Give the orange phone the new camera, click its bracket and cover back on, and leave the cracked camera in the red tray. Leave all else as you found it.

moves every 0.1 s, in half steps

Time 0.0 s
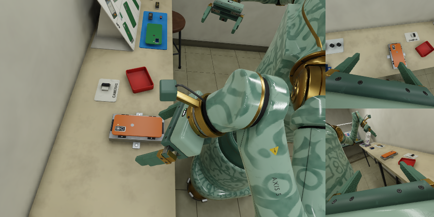C554 R559606426456517412411500545110e649606502 L499596302443581514536509593110e563598251

hold
B498497500
B491490500
B484481500
B479475500
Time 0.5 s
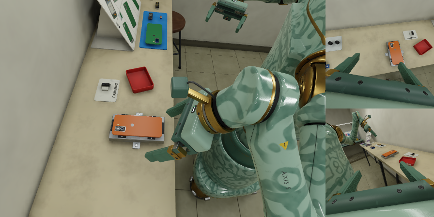C554 R565606429456517412411500545110e654606504 L506597306443581514536509593110e568598253

L506496503 B477473501
R500500500 B479475501
B484481500
B492490500
hold
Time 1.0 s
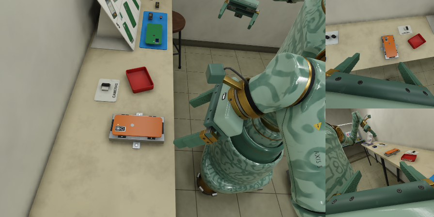C554 R577606435456517412411500545110e667606511 L518596312442581514535510593110e581598260

hold
hold
hold
hold
hold
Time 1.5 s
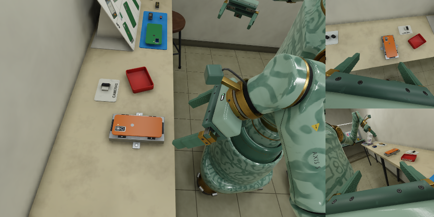C554 R576606435456517412411500545110e667606511 L517596312443581514535509593110e581598260

L484516510503494505500
L470534524507488509478
L456548535510484514500
L447558540511482518500e492548525
L440564543511480520500e487554532
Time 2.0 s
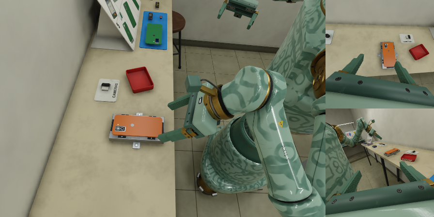C554 R576606435456517412411500545110e667606511 L506608319433573511522506597088e579605263

L440566545511478520500e484558538
L440566545511476522500e482566548
L442564543511478522500e487574557
L451560539507484519500e495568556
L463554530504488513500
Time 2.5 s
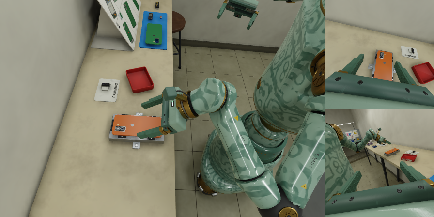C554 R576606435456517412411500545110e666606511 L492625331421561502503501600088e575621276

L474544520503494509500
L486532514
L495518507
hold
hold
hold
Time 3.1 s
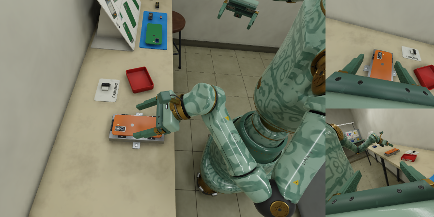C554 R576606435456517412411500545110e667606511 L489631333419559501502500600088e576626280

hold
L498524510
L495548517
L497552520498498500500
L499542516
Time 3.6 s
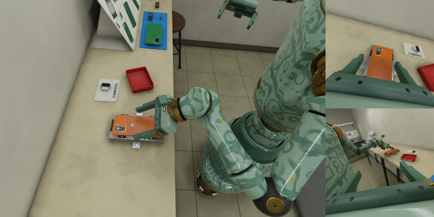C554 R576606435456517412411500545110e667606511 L488640337419559500501501600088e577628282

L500530512
L499522506
L500516502
L500514500
hold
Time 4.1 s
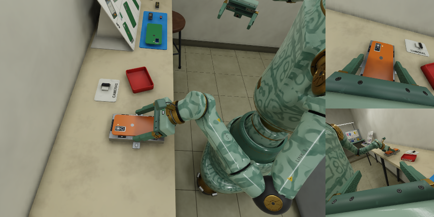C554 R576606435456517412411500545110e667606511 L488645338419559500501501600088e578630284

L502502500
hold
L500498500500500500476
hold
hold
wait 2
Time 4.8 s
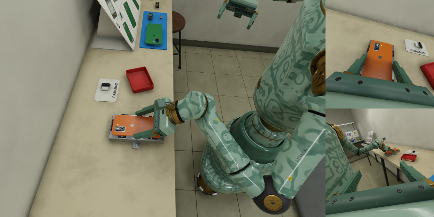C554 R576606435456517412411500545110e667606511 L488646339419559501501501600075e578630284

hold
L500496498
L503492496
L503488496e499502504
L499488496e499504504
L500484500
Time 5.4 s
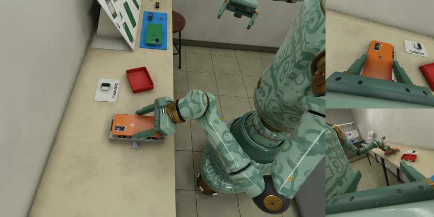C554 R576606435456517412411500545110e666606511 L488643338419559500501501600075e578630284

L500480498
L502476488
L501476472
L500484447
L500490423e532452438
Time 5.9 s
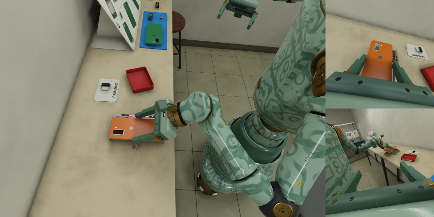C554 R576606435456517412411500545110e666606511 L488638330419559500501501600075e578626279

L501494405e546444430
L502498399500500500500e553444438
L500508409e550456453
L499518421e547474471
L499536441e538496490
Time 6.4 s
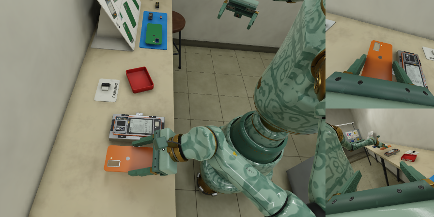C554 R576606435456517412411500545110e667606511 L488641306419559501501501600075e591614265

L500550462e530512501
L501550480e519518507
L501542492e513516508
L500526498e507510505
L502512500500502500513e504506503
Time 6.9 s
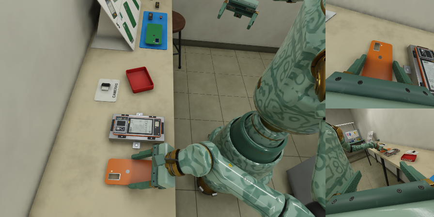C554 R576606435456517412411500545110e667606511 L488652302419559500501501600077e595617266

Le504502501
L500500500
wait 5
L502498500
hold
hold
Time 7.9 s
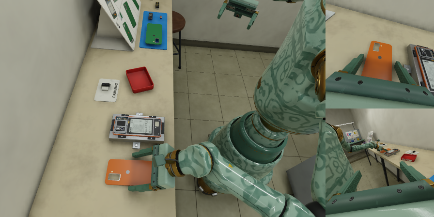C554 R576606435456517412411500545110e667606511 L488652302419559501502501600088e596617266

hold
L502472500
L499444504
L495436519
L486442536500500500464
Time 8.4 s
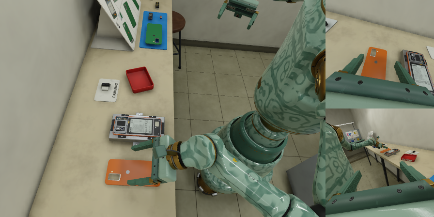C554 R576606435456517412411500545110e667606511 L488641304419559501502501600088e593613264

L476458561e437502516
L467476582e421520536
L461486593500498500500e416536555
L460492595e422546571
L466498588e438546573
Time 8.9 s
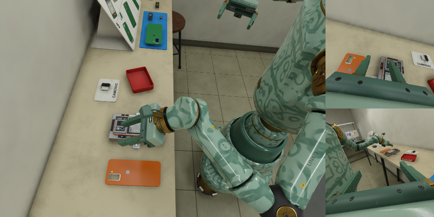C554 R576606435456517412411500545110e666606511 L478636327419559500501501600052e574619275

L472504572e455538566
L482514550
L492522527
L498516510
hold
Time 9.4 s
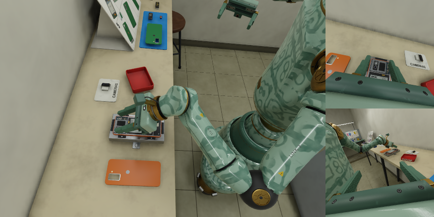C554 R576606435456517412411500545110e667606511 L475640337419559500501501600052e567626286

hold
hold
hold
L500512500
L500524502498500500500
L502524502
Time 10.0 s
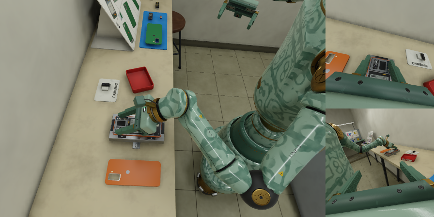C554 R576606435456517412411500545110e667606511 L474643337419559500501502600052e568626286

L502516502
L502512500
L500510500
L500506500
hold
hold
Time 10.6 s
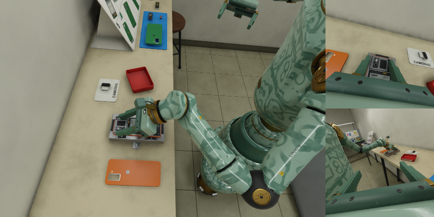C554 R576606435456517412411500545110e667606511 L475645337419559500501502600052e569627286

L500506500500500498485
hold
hold
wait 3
L500502498
L500498498
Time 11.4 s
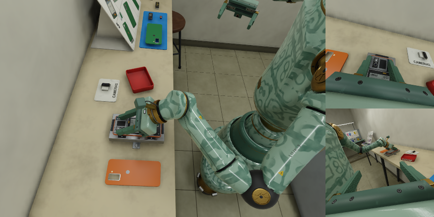C554 R576606435456517412411500545110e667606511 L475645338419559500501502600047e569627286

L500492498
L500488498
L500484498
L500480498
L494476489
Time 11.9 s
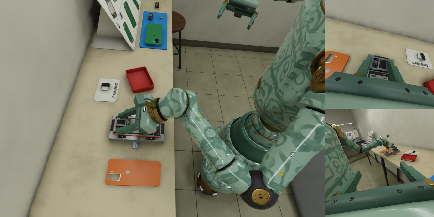C554 R576606435456517412411500545110e667606511 L475642337419559500501502600047e568626286

L488476474
L476482450
L463490427e504466462
L456494410500500502500e507460459
L453496403e505456458
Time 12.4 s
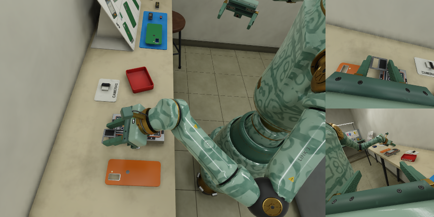C554 R576606435456517412411500545110e667606511 L467638322419559500501502600047e567618278

L454504410e503462468
L460514421e501474480
L471532441e503492492
L482548461
L491550480
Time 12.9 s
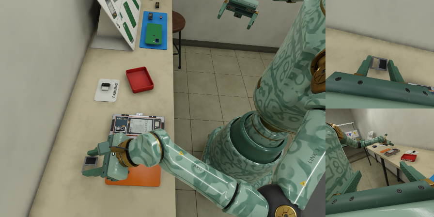C554 R576606435456517412411500545110e667606511 L457645304419559500501502600047e568613273

L497542491
L500526498
L502514500500500500510
L502506500500500500508
hold
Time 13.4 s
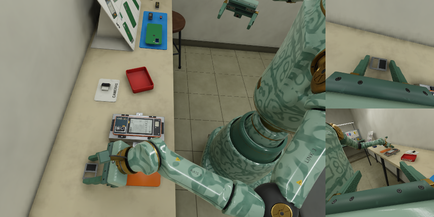C554 R576606435456517412411500545110e667606511 L457652303419559500501502600054e568615275

hold
hold
hold
L502470502
L503444505
L509436518e498482489
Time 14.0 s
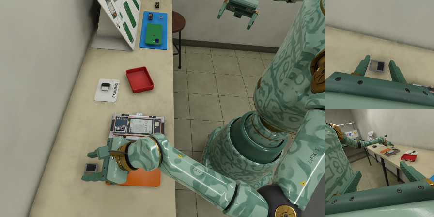C554 R576606435456517412411500545110e666606511 L457644303419559499501503600055e568612273

L519444535502500500466e498494498
L531462560e499508506
L542478580e499522516
L548486591e498534528
L548490591500500498500e494540536
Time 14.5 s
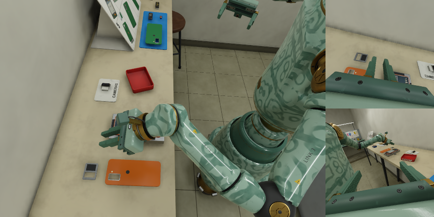C554 R576606435456517412411500545110e667606511 L467636322419559500501502600021e568615276

L544498582e494538538
L536506569e497536534
L523516544e502526525
L512524524e506518513
L505516509e505508505
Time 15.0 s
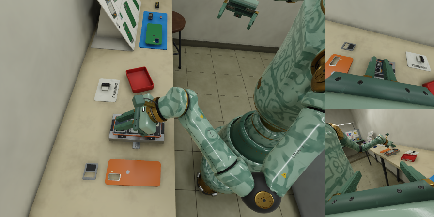C554 R576606435456517412411500545110e667606511 L474639335419559500501502600021e567623283

Le504504501
hold
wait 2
L500512500498502498500
L500522500497500495500
L500522498
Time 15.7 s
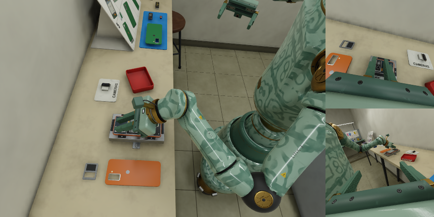C554 R576606435456517412411500545110e667606511 L474642335420560500502503600021e567624284

L502516498
L502510500
hold
hold
L500498500500500500479
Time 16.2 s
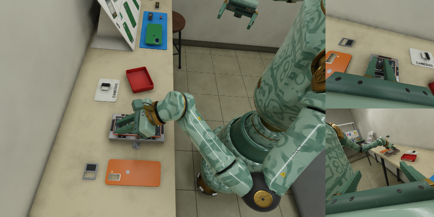C554 R576606435456517412411500545110e667606511 L474644335421561499501503600021e568625284

hold
hold
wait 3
L500496498
L500492498
L500488500
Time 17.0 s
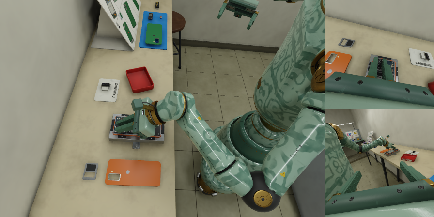C554 R576606435456517412411500545110e667606511 L474643335421561499501503600013e568624284

L502486500
L502484500
L502482502
L504482515
L507484533
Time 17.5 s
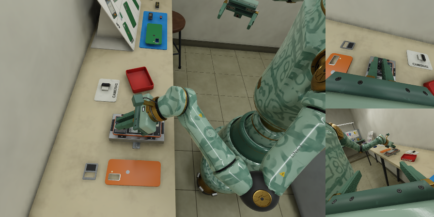C554 R576606435456517412411500545110e667606511 L474639336421561499501503600013e566624285

L511490560
L513496581e481538570
L515500594e480540584
L518502600e482534588
L518500602e483528591
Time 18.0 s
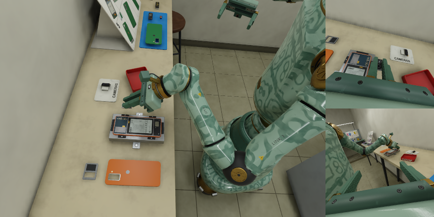C554 R576606435456517412411500545110e666606511 L478638358420561499501503600013e561632303

L518500602
L518502602
L518502602
L518502592
L516504578502502498500
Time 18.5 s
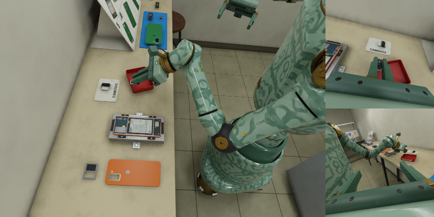C554 R576606435456517412411500545110e666606511 L483638385420560499501503600013e559636327

L512510555
L507514533500500500500
L504510515
hold
L500500500
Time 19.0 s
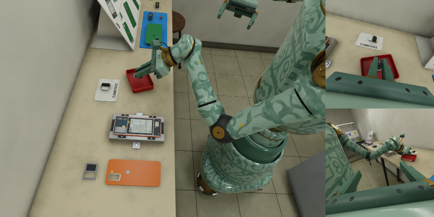C554 R576606435456517412411500545110e667606511 L485640393420561499502503600013e559636334

hold
hold
hold
L500518502
L501538504
L501540504
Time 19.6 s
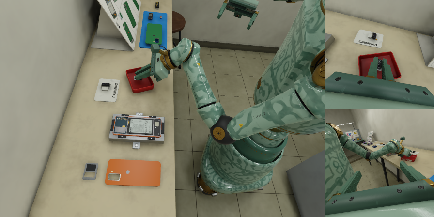C554 R576606435456517412411500545110e667606511 L485646394420561499501503600013e559637333

L500530502
L502522502
L502512500500500498510
L502508500500500498508
hold
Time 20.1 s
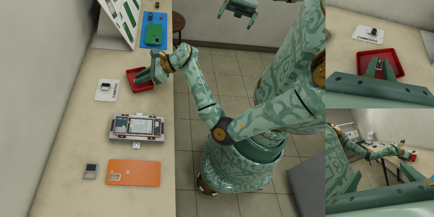C554 R576606435456517412411500545110e667606511 L485650395421561499502503600021e560637332

hold
hold
hold
L500474500
L496450499
L483446495494500497500
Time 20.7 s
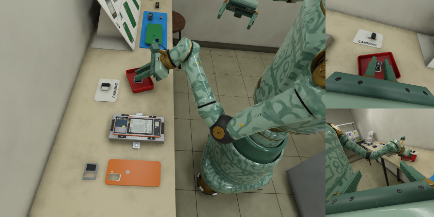C554 R576606435456517412411500545110e667606511 L484643394421561499502503600021e559636333

L465458490489500492500
L440472484484498487500
L422486481478498484500
L412496478475498482500
L413502476475498482500
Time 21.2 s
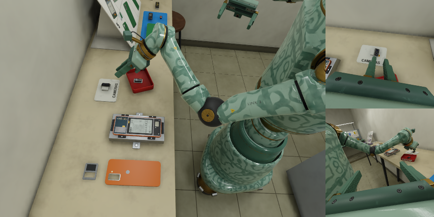C554 R576606435456517412411500545110e667606511 L465639390430570485502523597021e547625341

L426508480478496484500
L444516485485496490500
L465522490493498495500
L483524495
L494514497
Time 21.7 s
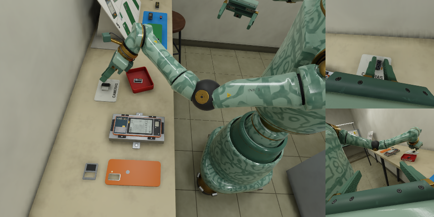C554 R576606435456517412411500545110e667606511 L454644387436573476502532595021e540613348

L500506498
hold
hold
hold
L502508498496502501500
L503518496492504501500
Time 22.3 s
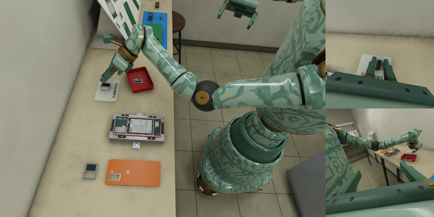C554 R576606435456517412411500545110e667606511 L454645387435572476502533594021e540614348

L503520494
L501514494
hold
hold
L500500500500500500479
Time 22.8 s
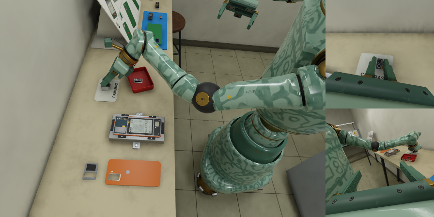C554 R576606435456517412411500545110e667606511 L454648386435571475503536593021e541615347

hold
hold
hold
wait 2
L502480500
L503462496
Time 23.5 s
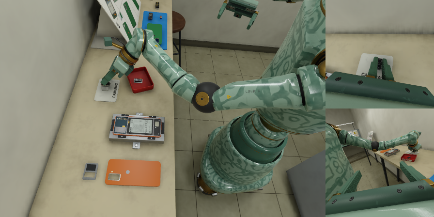C554 R576606435456517412411500545110e667606511 L454646386435571475503535593013e540614347

L506456485502500500500
L511462469506500501500
L521474445510500500500
L528484426514498498500
L534492412516498499500
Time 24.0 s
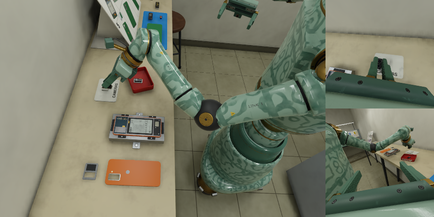C554 R576606435456517412411500545110e667606511 L459638373435574482503526596013e542620335

L537496409516498499500
L537500407518498499500
L535500406518498499500
L535498406518498499500
L537498409516500499500e546514416
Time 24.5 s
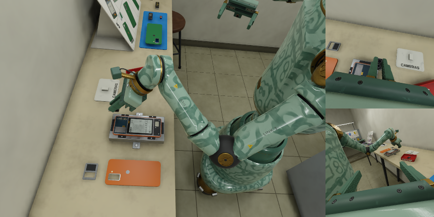C554 R576606435456517412411500545110e667606511 L469638348435576494502510600013e552628311

L533502420514500498500
L527506433512500498500
L517512454508498499500
L510518473504498499500
L504512486
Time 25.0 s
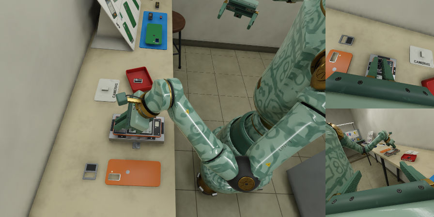C554 R576606435456517412411500545110e667606511 L474641335437577500502501600013e562629296

hold
hold
hold
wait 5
L502508502502502502500
L504516503
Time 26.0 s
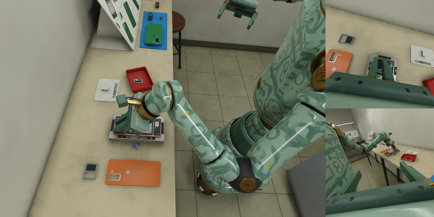C554 R576606435456517412411500545110e666606511 L474643335436577501502501600013e563629296

L504516501502500502500
L502510500
L500508500
L500508500
L500510500
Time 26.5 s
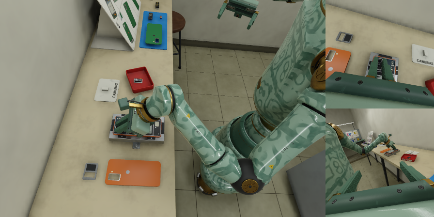C554 R576606435456517412411500545110e666606511 L474645335435576501502500600013e564630295

L502514500
L502516498
hold
hold
L500508500500500498500
L500502500500500500510
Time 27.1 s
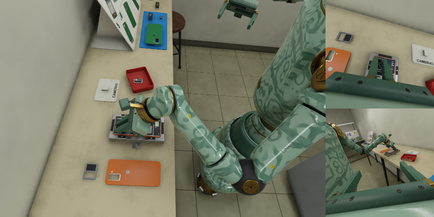C554 R576606435456517412411500545110e667606511 L474645336434575501502500600017e565630294

L500500500
L500498498
L499482494
L494464489500500502500e492492499
L483462469501500508500e498488488
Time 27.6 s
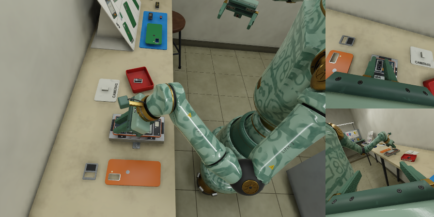C554 R576606435456517412411500545110e666606511 L473641334433574501502500600023e564629294

L472474447500500512532e507484469
L460486423499500516500e517480456
L452492409501500520500e524480453
L452496405500500522500e525482457
L455502412500500522500e522486467
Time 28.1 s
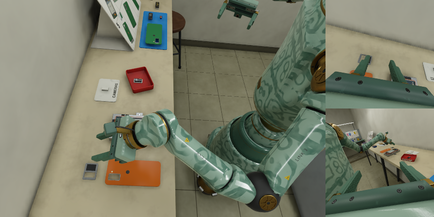C554 R576606435456517412411500545110e667606511 L461639312422563502502500600055e568624284

L465516430499500516500e517494480
L476530450500500512500
L486536471
L494534487
L499520496
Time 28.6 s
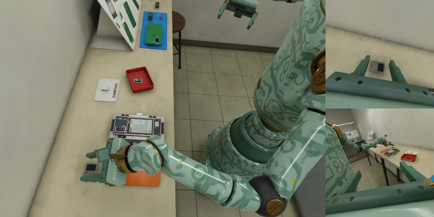C554 R576606435456517412411500545110e667606511 L456647303418557502502500600055e570624282

hold
hold
hold
hold
L502510500502498498500
L502522498506498499500
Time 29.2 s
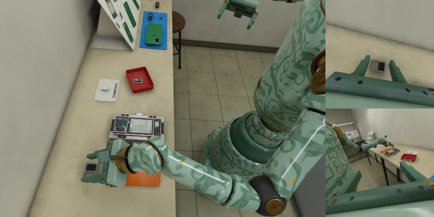C554 R576606435456517412411500545110e667606511 L457648303418558502502498600055e571625282

L500522498506500499500
L500516498
L500510500
L502510500
hold
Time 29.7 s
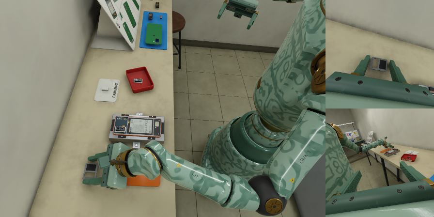C554 R576606435456517412411500545110e667606511 L457652303419558504502496600055e571625282

hold
hold
L500500500500500500481
hold
hold
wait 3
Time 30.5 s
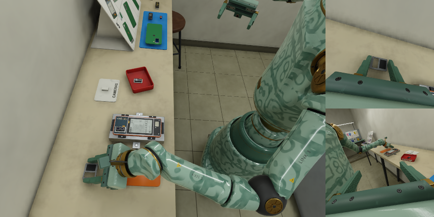C554 R576606435456517412411500545110e667606511 L456652303419558504502496600047e571626282

L502480500
L502462502e497492495
L505446507e493490495
L509444518498500500500e490490496
L517454535494500497500e491498503
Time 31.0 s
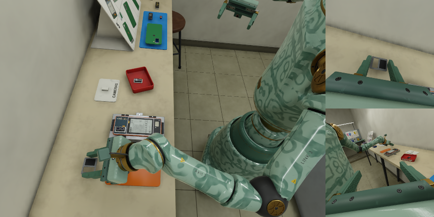C554 R576606435456517412411500545110e667606511 L458643304419558503502497600047e570624281

L526468555492500497500e492508513
L535484572490500496500e494520525
L541496586489502494500e494528538
L543502588487502494500e490530547
L541504588486500496500e490530551
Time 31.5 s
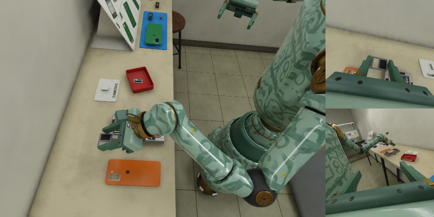C554 R576606435456517412411500545110e667606511 L467638323421561498502507600047e569629289

L536506577488500496500e492528549
L530510564492500497500
L521516544496500497500
L512520524498500498500
L507514509
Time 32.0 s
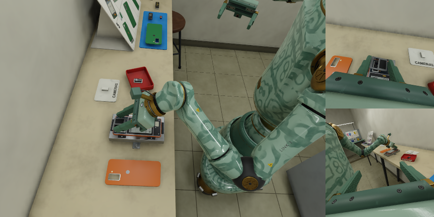C554 R576606435456517412411500545110e667606511 L474641338422562493502513599047e568634298

hold
L500500500
hold
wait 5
L502504500502500500500
L502508500504500501500
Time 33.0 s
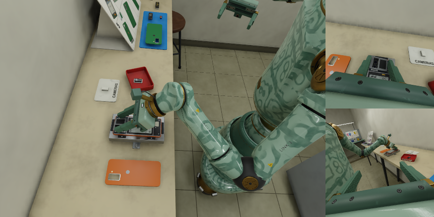C554 R576606435456517412411500545110e667606511 L474643338422563494502512599047e569635298

L502510500504500501500
L502508498
hold
L503502496
L503502496508500503500
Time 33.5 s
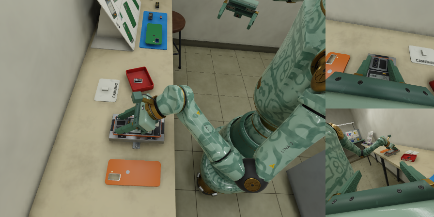C554 R576606435456517412411500545110e667606511 L475644338422562495502510599047e570635297

L502502498513500506500
L502500498515500508500
L500500500515500508500
L500500500509500506500
hold
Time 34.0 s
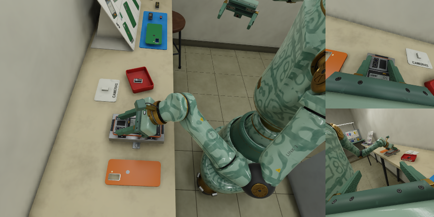C554 R576606435456517412411500545110e667606511 L475645338418558502502499600047e574635294

hold
L502498500500500500510
L502498500500500500508
hold
L500500500
L500498500
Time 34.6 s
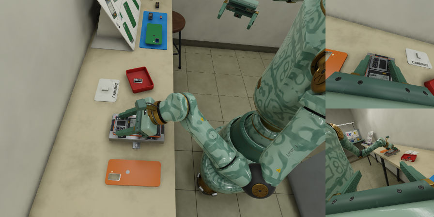C554 R576606435456517412411500545110e667606511 L475645338418558502502499600055e574635294

L500492500498500500500
L500486500496500497500
L500490500
L500496500498500500500
hold
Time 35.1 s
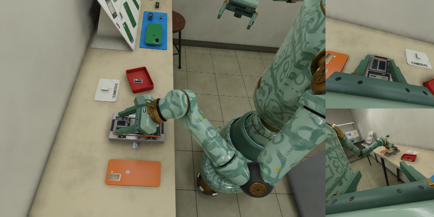C554 R576606435456517412411500545110e667606511 L475643338419559501502501600055e573635294

L502500500500500500483
hold
hold
hold
L500502498
L500508498
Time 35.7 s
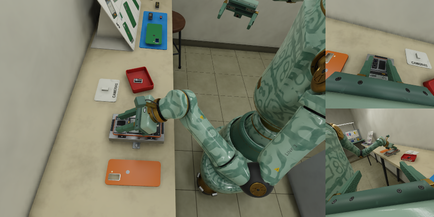C554 R576606435456517412411500545110e667606511 L475643338419559501502501600038e573635294

L500514500
L500520500
L502520500
hold
hold
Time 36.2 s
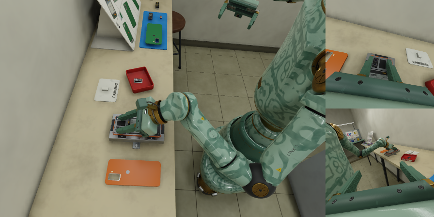C554 R577606435456517412411500545110e667606511 L475645338418557501502501600038e574635294

hold
L500508500500500498500
L502498500500500500500
L501482496e497500504
L504464486e494496497
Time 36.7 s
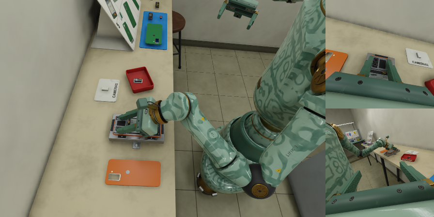C554 R576606435456517412411500545110e667606511 L475643338418557501502501600038e574635294

L516464466e506488475
L524476441500500498540e526478452
L531488418500500498540e545470432
L537494407500500498536e559462424
L538500405e566462430
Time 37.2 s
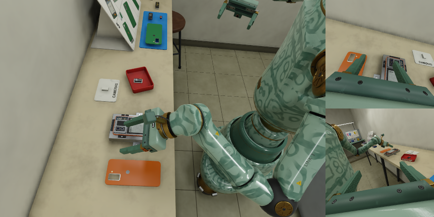C554 R576606435456517412411500545110e667606511 L482638320419558501502501600082e583629280

L535502408e568464442
L528514424e561476463
L521526443500500498500e548488481
L511534467e531502497
L505532485500498500500e518508503
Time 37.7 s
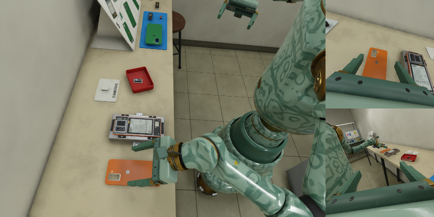C554 R576606435456517412411500545110e667606511 L488643302419559502502500600088e597624271

L501520494
hold
hold
hold
hold
L500514500
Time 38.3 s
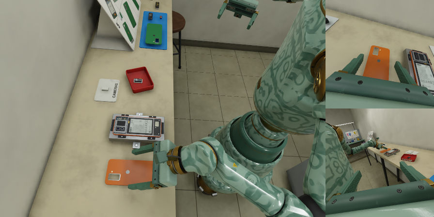C554 R576606435456517412411500545110e666606511 L488646302419559501501500600088e598625271

L500526500498500498500
L500526500
L500518500498500500500
L500512500
L500510498
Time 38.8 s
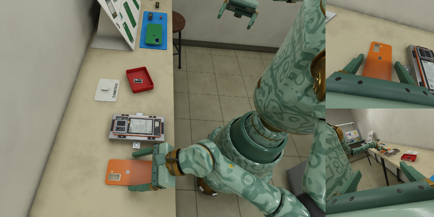C554 R576606435456517412411500545110e666606511 L488651302420560500501502600088e598626273

hold
hold
hold
L500500500500500500476
hold
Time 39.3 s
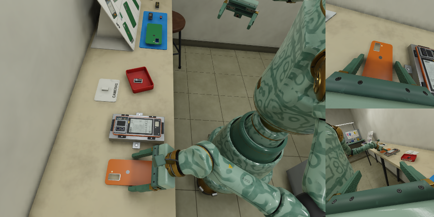C554 R576606435456517412411500545110e666606511 L488652302420560500501502600075e599626273

hold
hold
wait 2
L502482500
L502462502e495494495
L501448508
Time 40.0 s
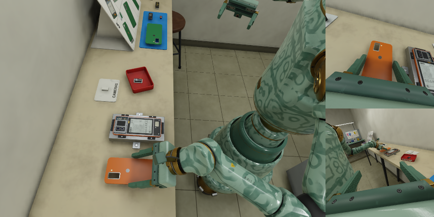C554 R576606435456517412411500545110e666606511 L488647302420560500501501600075e598625272

L501444518
L503452535
L503468555e469510515
L502484577e462526532
L504494590e458536546
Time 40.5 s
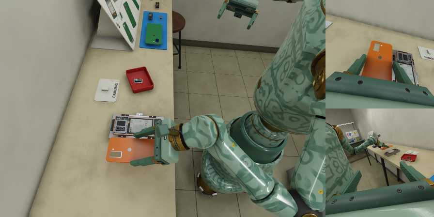C554 R576606435456517412411500545110e667606511 L489638316419559500501502600075e590626275

L505500596e459540554
L503502594502502500500e462540561
L503504582e470534558
L503508567e480528551
L503516545500502500500
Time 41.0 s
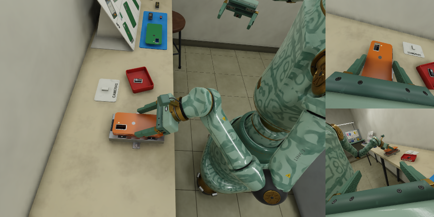C554 R576606435456517412411500545110e666606511 L490639338419559501502501600075e581636290

L502520525
L500512510
hold
hold
hold
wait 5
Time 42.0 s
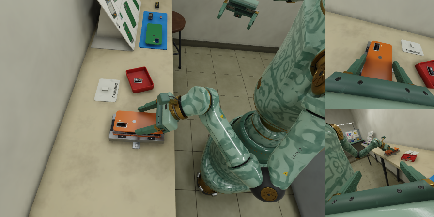C554 R576606435456517412411500545110e667606511 L490642340419559501502501600075e581637292

L495506493
L492512489500498500500
L493514491
L498512498
L500510500
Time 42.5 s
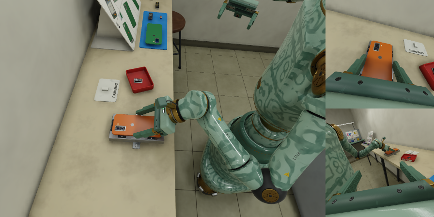C554 R576606435456517412411500545110e667606511 L488645339419559500502501600075e582637291

L500510500
L502512498
L502520498
L502526498500500498500
L502532498
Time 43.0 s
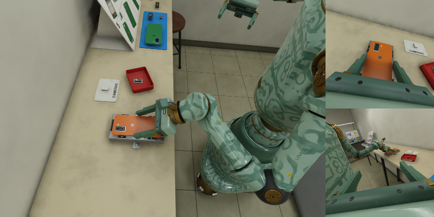C554 R577606435456517412411500545110e667606511 L489645339417556501501501600075e583637290

L500532500
hold
hold
L500514500501500496500
L500502500500500500513
L500500500
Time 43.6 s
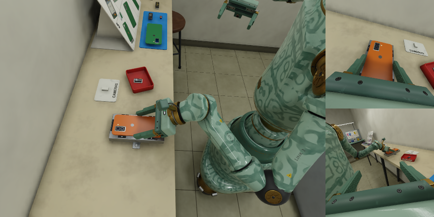C554 R576607435456517412411500545110e667606511 L489646339417556501501501600075e584637290

hold
L502498500
L502494500
L504474501
L506452501e488502510
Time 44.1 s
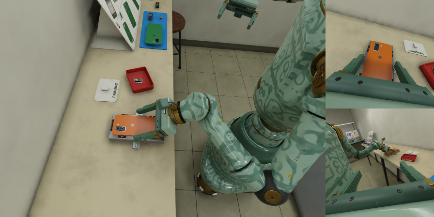C554 R576606435456517412411500545110e667606511 L489644339417556501501501600088e583637290

L518430501e486504514
L528418500e483504518
L535420499e481504519
L535428499e480506525
L528442500e480506525
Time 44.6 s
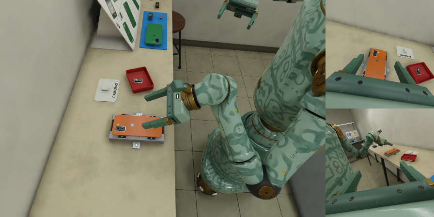C554 R576606435456517412411500545110e667606511 L496624339417556501502501600088e579638295

L520458499e482504523
L512478500
hold
L500498500
hold
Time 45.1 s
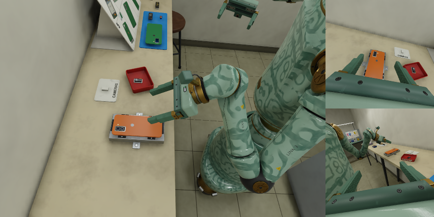C554 R576606435456517412411500545110e667606511 L499618339417556501501501600088e576638298

hold
hold
hold
hold
hold
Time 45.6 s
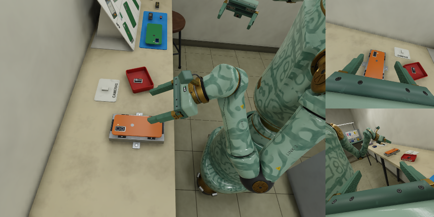C554 R576606435456517412411500545110e667606511 L499618339417556501501501600088e576638298

hold
hold
hold
hold
hold
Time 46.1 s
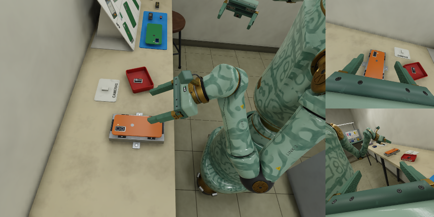C554 R576606435456517412411500545110e667606511 L499618339417556501501501600088e576638298

done
